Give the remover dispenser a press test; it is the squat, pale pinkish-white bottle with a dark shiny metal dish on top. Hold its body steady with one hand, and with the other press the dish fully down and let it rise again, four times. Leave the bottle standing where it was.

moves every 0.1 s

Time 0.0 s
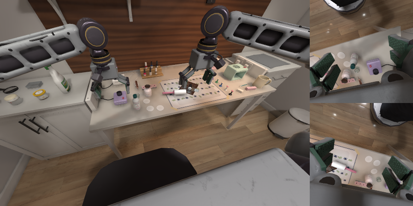C547 R542572352500600499403500474112e627530300 L450578343500600499403500474112e372534280

R499498499500500500482 L499499499500500500460
R496502502502499501500 L502499503501499499460
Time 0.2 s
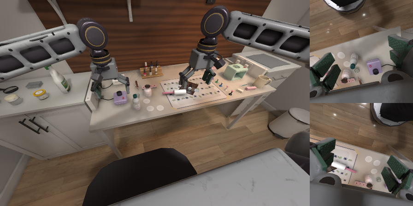C547 R542572352500600500403500474103e627530300 L450578343501600500403500474108e372534280

R491508507504498502500 L506500510502498498460
R485515514508498503500 L511502520504498497460
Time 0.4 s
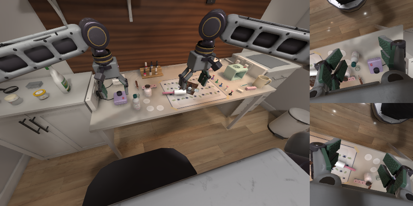C547 R540575355498600504404499473094e627530301 L452578346502600501404503472072e373534282

R479521520511497505500 L515504529506497495460
R475526525513495507500 L519506536507495494460
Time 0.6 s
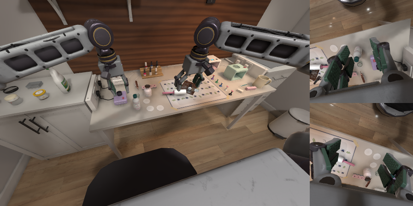C547 R535580360494599512405498470094e626531302 L455580354506600506405508470040e376535284

R471529528516494508500 L521507540507494494460
R470531530517494508500e493504510 L522508542508495493470e520506517
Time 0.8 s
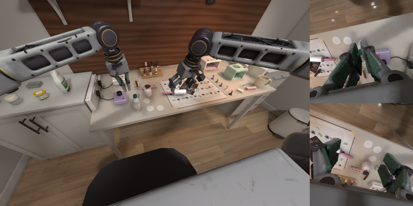C547 R529588366488597523406496465094e625532304 L460582363510599511407513466003e380537288

R470532530517494508500e493504511 L522509542509495493500
R470531530517494508500e492508513 L522510542509494493500
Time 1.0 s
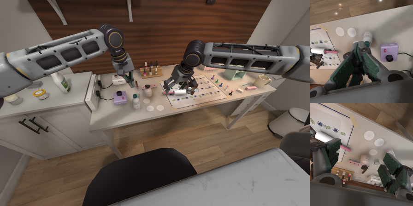C547 R522595373481592533408496460094e623533307 L465584372514597517409520464000e385538291

R470532530517494509500e489509515 L522512542509494493500
R471533531517494509500 L522513542509494493500
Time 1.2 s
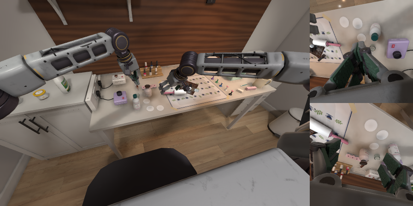C547 R516603380474587543410495456094e620535310 L470587382518596523412526461000e390540294

R472532531517494509500 L522514541509494492500
R473532528517494508500 L521514540509494492500
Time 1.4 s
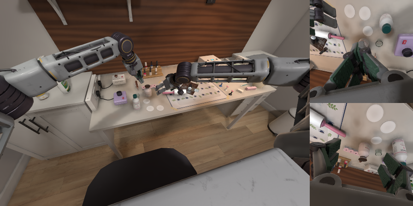C547 R510610387467579551413495452094e617537314 L475591391522593529415534459000e395543297

R474530526516495508500 L520514537509495493500
R476527525515495508500 L519513534508495494500
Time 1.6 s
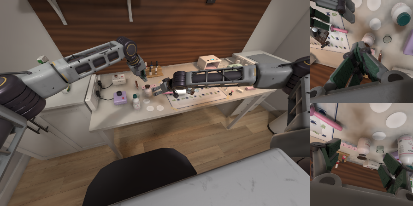C547 R505617393461571558415496448094e614541317 L479594399525590535418540458000e400547300

R478526524514495507500 L517512532508495495500
R480525522513495506500e483528515 L516513530507495495500
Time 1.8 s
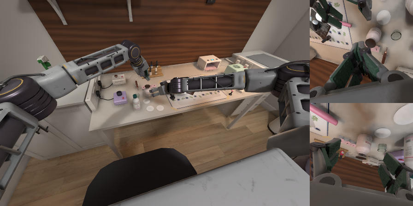C547 R500623398456564563417497444094e611546321 L483597406527587541421544457000e405549302

R482523519512496506500e485529511 L514512526507496495500e516509505
R485520516511496505500e492518507 L512510522506497495500e522509505
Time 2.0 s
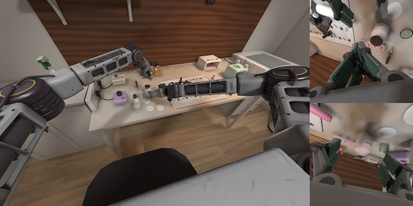C547 R496628402451557566419499442094e607552323 L486600412529584545424549457000e410551303

R489514512508497504500e492526504 L508506517504497497500
R492508508506499503500e494525502 L505504511503498498500
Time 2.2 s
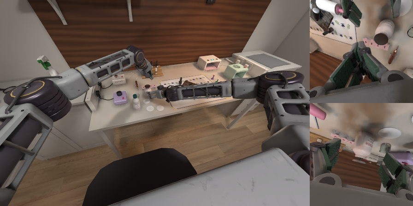C547 R494631405449552568420499440094e606557324 L488602416530583547426551456000e414553304

R497505503 L502501504
hold
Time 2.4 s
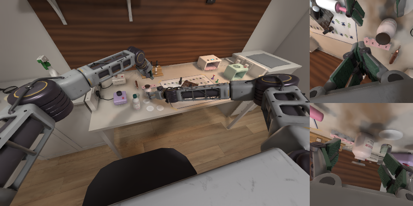C547 R494632405448550569420500440094e605560324 L488602417530582548427552457000e415553304

R500497500
hold
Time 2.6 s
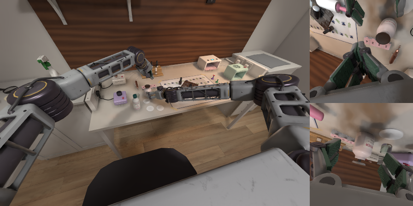C547 R494632406448550569420500440094e605560324 L488602417530582548427552457000e415553304

L500499499
hold
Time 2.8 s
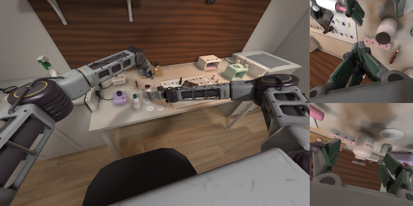C547 R494632406448550569420500440094e605560324 L489602417530582548427552457000e415553304

hold
R499497498
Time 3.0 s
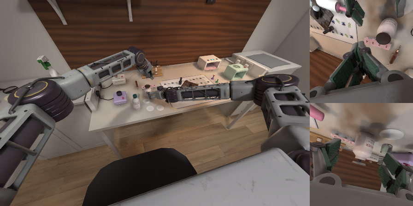C547 R494632406448550569420500440094e605560324 L489602417530582548427552457000e416553304

hold
hold
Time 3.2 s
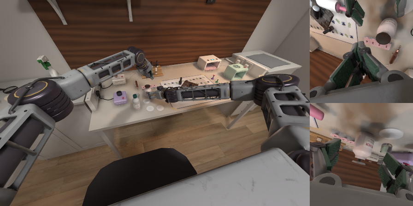C547 R494632405448550569420500440094e605560324 L489602417530582548427552457000e416553304

hold
R493502506 L496500500
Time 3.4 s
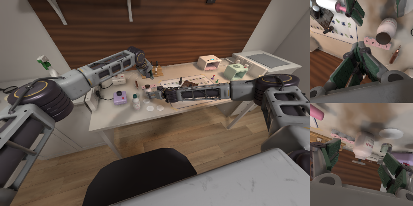C547 R493632406448550569420500440094e605560324 L488602417530582548427552457000e415553304

R485507513 L492503503
R480512518500499500500 L488507506
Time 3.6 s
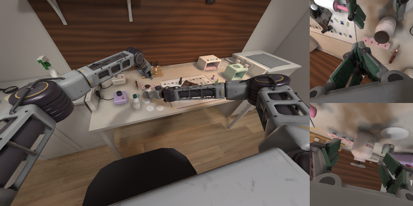C547 R489634410448550569420500440094e601561327 L486604418530582548427552457000e415554305

R479514520 L487510507
R480514521 L486514508
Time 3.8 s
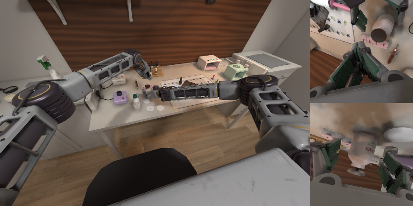C547 R485638415447550569420500439094e596564329 L484607420530582548427552457000e416556304

R482512519 L487517507
R488509513e476507509 L489519505
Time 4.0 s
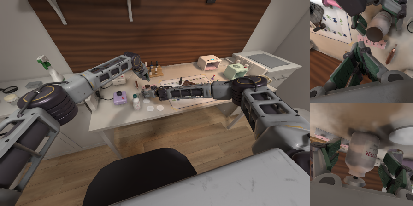C547 R482641419447550569420500439094e590566331 L481611422530582548427552457000e417558304

R492505508500501500461 L492519503
R496502503 L495517500
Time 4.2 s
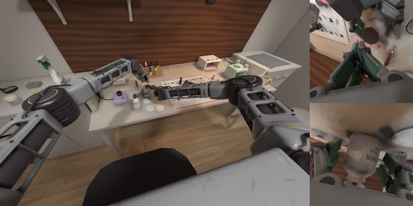C547 R480642420448550569420500440086e587567332 L480616423530582548427552457000e418560304

L498513499
R499498499 L499509499
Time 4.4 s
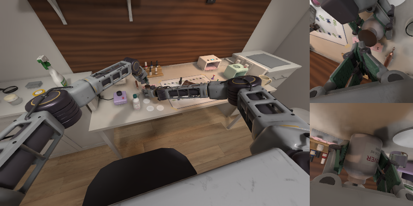C547 R480642421448550569420500440060e587567333 L479619423530582548427552457000e419562304

L499505498
L498501498
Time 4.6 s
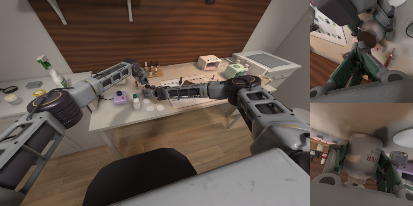C547 R480642421448550569420500440060e586567333 L479620423530582548427552457000e419563304

R499498498501500500492
hold
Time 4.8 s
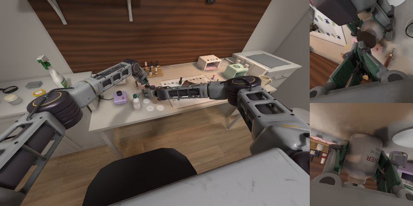C547 R480642421448550569420500440060e586567333 L479620423530582548427552457000e419563304

R500498499
hold
R500498499
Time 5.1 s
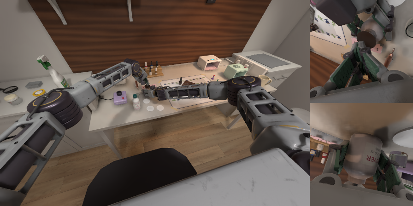C547 R480642421448550569420500440060e587567332 L479620423530582548427552457000e419563304

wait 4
L499497497
L499496496
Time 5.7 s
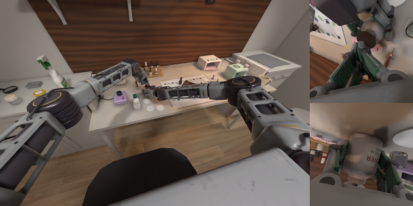C547 R480642421448550569420500440060e587567332 L479620423530582548427552457000e419563304

hold
hold
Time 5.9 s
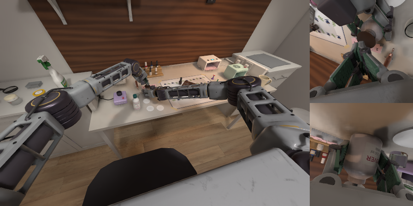C547 R480642421448550569420500440060e587567333 L479619423530582548427552457000e418563304

hold
R500499499 L500504498
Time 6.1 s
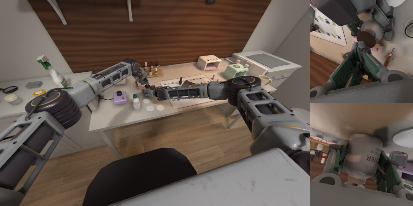C547 R480642421448550569420500440060e587567332 L479619423530582548427552457000e418563304

R500500499 L500511499
L500513499
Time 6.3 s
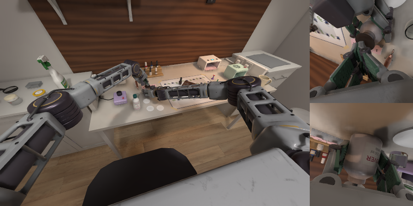C547 R480642421448550569420500440060e587567333 L479622423530582548427552457000e419564304

L499511498
L499508498
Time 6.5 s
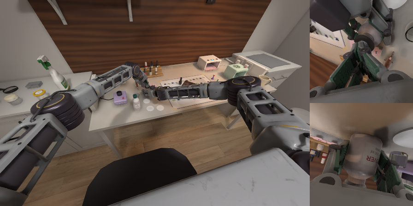C547 R480642421448550569420500440060e586567333 L479624423530582549427553457000e420566304

L499506498
hold
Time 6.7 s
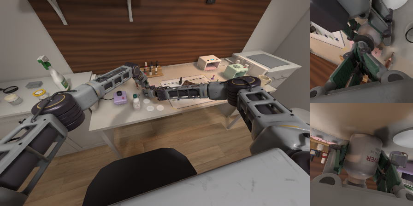C547 R480642421448550569420500440060e586568333 L479625424531582549427553457000e420566304

hold
L499500498
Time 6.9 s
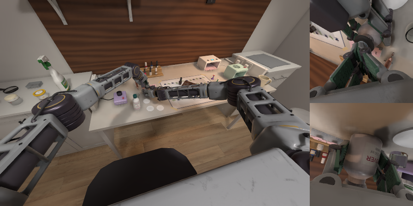C547 R480642421448550569420500440060e586568333 L479625424531582549427553457000e420566304

L499495498e503496500
L499491498e502495500
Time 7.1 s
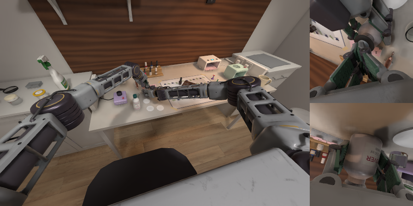C547 R480642421448550569420500440060e586568333 L479623423530582548427553457000e420565304

L499490498e503494501
L499493498e504499500
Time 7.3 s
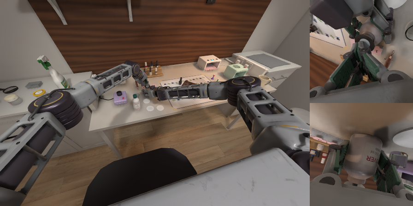C547 R480642421448550569420500440060e586568333 L479622423530582548427552457000e419564304

L499496499e505500500
L499504498
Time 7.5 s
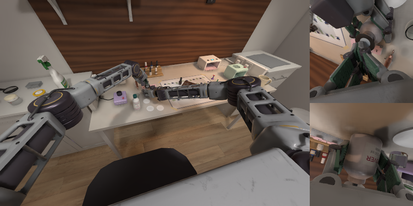C547 R480642421448550569420500440060e586567333 L479622423530582548427552457000e419563304

L499509498
L499510498
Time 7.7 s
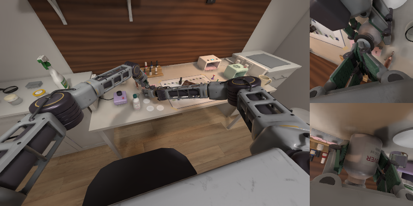C547 R480642421448550569420500440060e587568333 L479624423530582549427553457000e419564304

L499509498
L499507498
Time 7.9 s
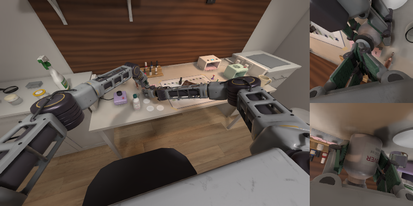C547 R480642421448550569420500440060e586568333 L479625424531582549427553457000e420565305

L499505498
L499501498
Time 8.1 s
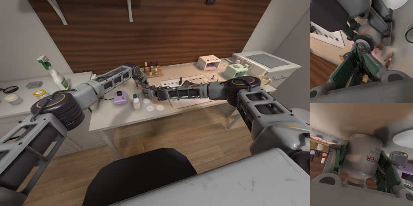C547 R480642421448550569420500440060e586568333 L479625424531582549427553457000e420565304

L499495498
L500491498
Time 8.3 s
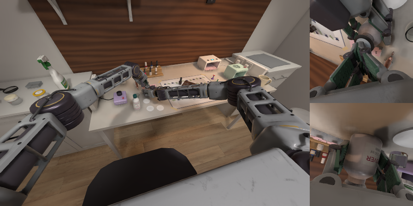C547 R480642421448550569420500440060e586568333 L479623423530582548427553457000e420565304

L499490498
L499493498
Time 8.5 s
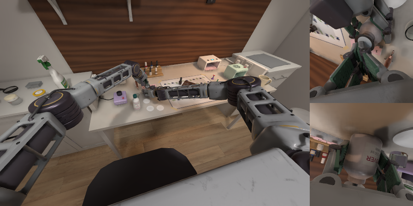C547 R480642421448550569420500440060e586568333 L479622423530582548427552457000e419564304

L499497498
L500503498
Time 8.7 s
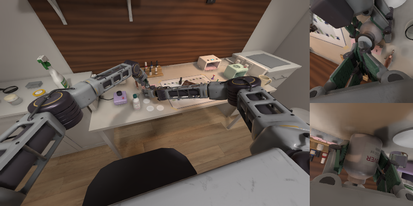C547 R480642421448550569420500440060e587568333 L479622423530582548427552457000e419564304

L499509498
L500510498
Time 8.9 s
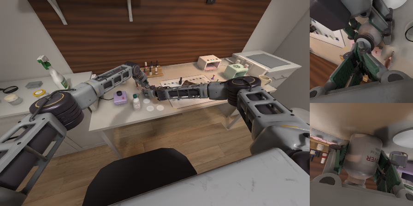C547 R480642421448550569420500440060e586568333 L479624423530582549427553457000e419565304

L499510498
hold
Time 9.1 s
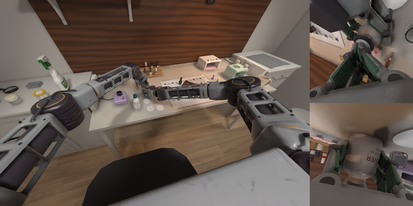C547 R480642421448550570420500440060e586568333 L479625424531582549427553457000e420565304

hold
L499501498
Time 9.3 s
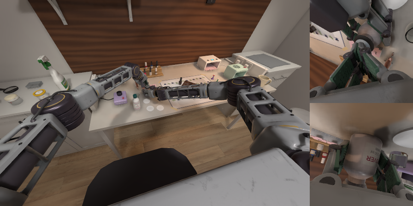C547 R480642421448550569420500440060e586568333 L479625424531582549427553457000e420566304

L499495498
L500491498
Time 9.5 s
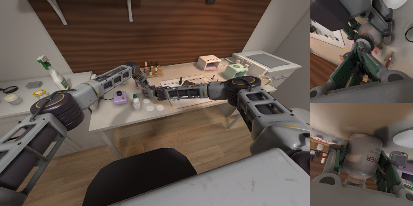C547 R480642421448550569420500440060e586568333 L479623423530582548427553457000e420565304

L500489498
hold
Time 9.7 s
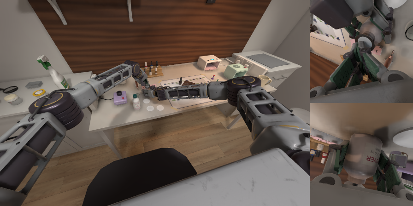C547 R480642421448550569420500440060e587568333 L479622423530582548427552457000e419564304

hold
L499503498
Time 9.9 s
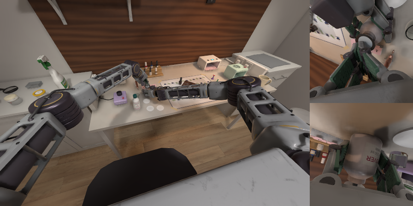C547 R480642421448550569420500440060e586568333 L479622423530582548427552457000e419564304

L499509498
L499511498
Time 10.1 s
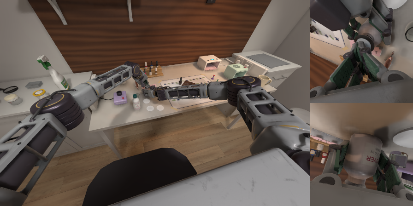C547 R480642421448550569420500440060e587568333 L479624423530582549427553457000e420565304

L499509499
L499507498
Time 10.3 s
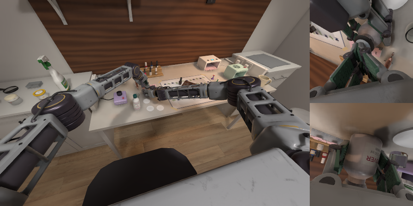C547 R480642421448550569420500440060e586568333 L479625424531582549427553457000e420566304

L499505498
L499501499
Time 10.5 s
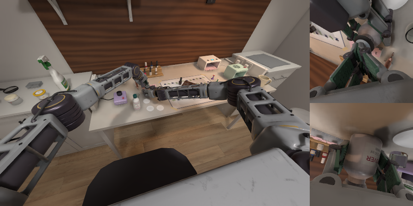C547 R480642421448550569420500440060e586568333 L479625424531582549427553457000e420566304

L499495498
L499490498e501493500
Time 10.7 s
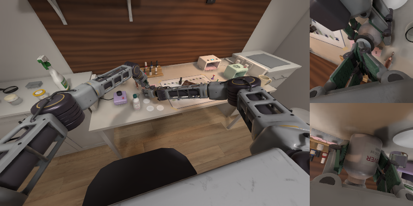C547 R480642421448550569420500440060e586568333 L479623423531582548427553457000e420565304

L499488498
L499491498
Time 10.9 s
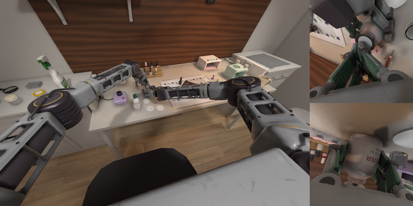C547 R480642421448550569420500440060e586568333 L479621423530582548427553457000e419564304

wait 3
R500498499
hold
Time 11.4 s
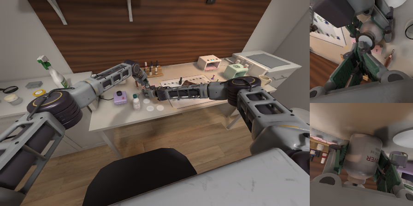C547 R480642421448550569420500440060e587568332 L479621423530582548427552457000e419563304

hold
hold
R499498499500500500534 L499491498
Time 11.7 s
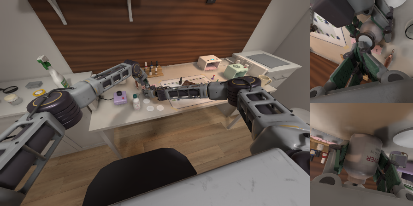C547 R480642421448550569420500440060e587568332 L479621423530582548427552457000e419563304

L499484498500500500540
L498478496500500500540
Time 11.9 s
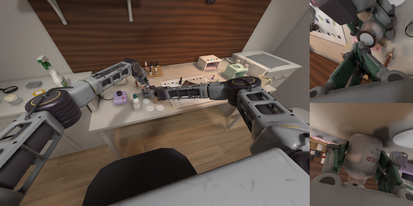C547 R480642421448550569420500440073e587568332 L479618423530582548427552457001e418562304

R500497498 L497476494500500499540
R504494492 L495475494501500499540
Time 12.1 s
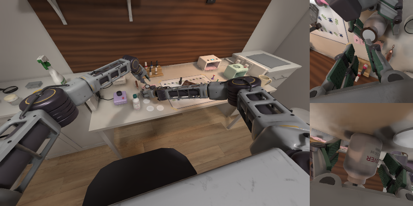C547 R480642421448550569420500440094e587568332 L479613422530582549427553457036e416560304

R509491485 L494475493500500500540
R516484479 L494476491500500500540
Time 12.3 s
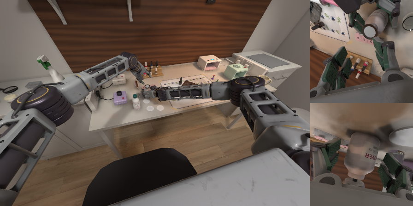C547 R482641418448550569420500440094e590567331 L478608421530582549427553457068e413558303

R521478473 L493478489500500500540
R523473468e532481486 L491479488500500500526e487490497
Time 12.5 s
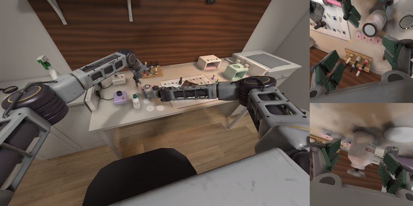C547 R487636412448550569420500440094e597564328 L476604419530582549427553457105e409556303

R524469466 L489479488e486489496
R523468468 L488482487
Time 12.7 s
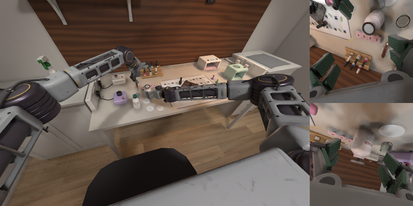C547 R492630405448549570420500440094e605559324 L474600417530582549427553457112e405553302

R520471472 L489485487
R515476479 L492489490
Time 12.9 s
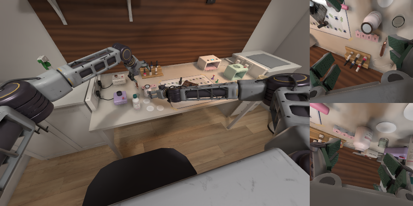C547 R497623399448550570420500440094e612556320 L472596414530582549427553457112e401552300

R509484486 L495492494
R504491493 L497496497
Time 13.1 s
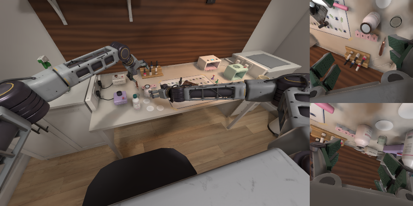C547 R499620396448550570420500440094e615555317 L471595413530582549427553457112e399551300

hold
hold
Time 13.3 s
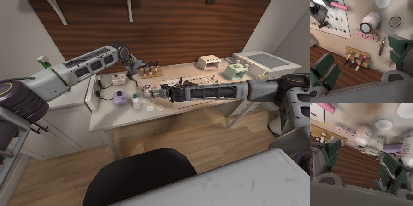C547 R500619395448550569420500440094e616554317 L470595413530582549427553457112e399551300

L499498498
hold
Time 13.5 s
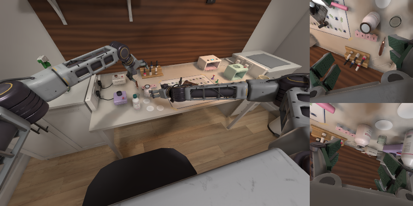C547 R500620395448550569420500440094e616554317 L470595413530582549427553457112e399551299

hold
hold
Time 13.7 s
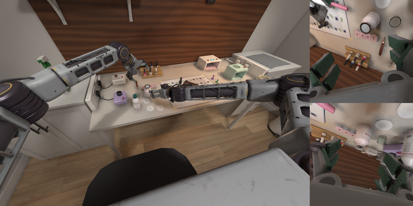C547 R500619395448550569420500440094e616554317 L470595413530582549427553457112e399551300

hold
hold
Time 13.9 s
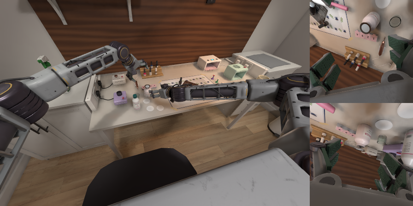C547 R500619395448550569420500440094e616554317 L470595413530582549427553457112e399551300

hold
hold
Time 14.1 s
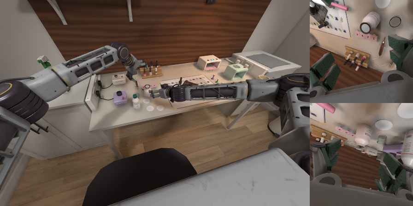C547 R500619395448550569420500440094e616554317 L470595413530582549427553457112e399551300

done
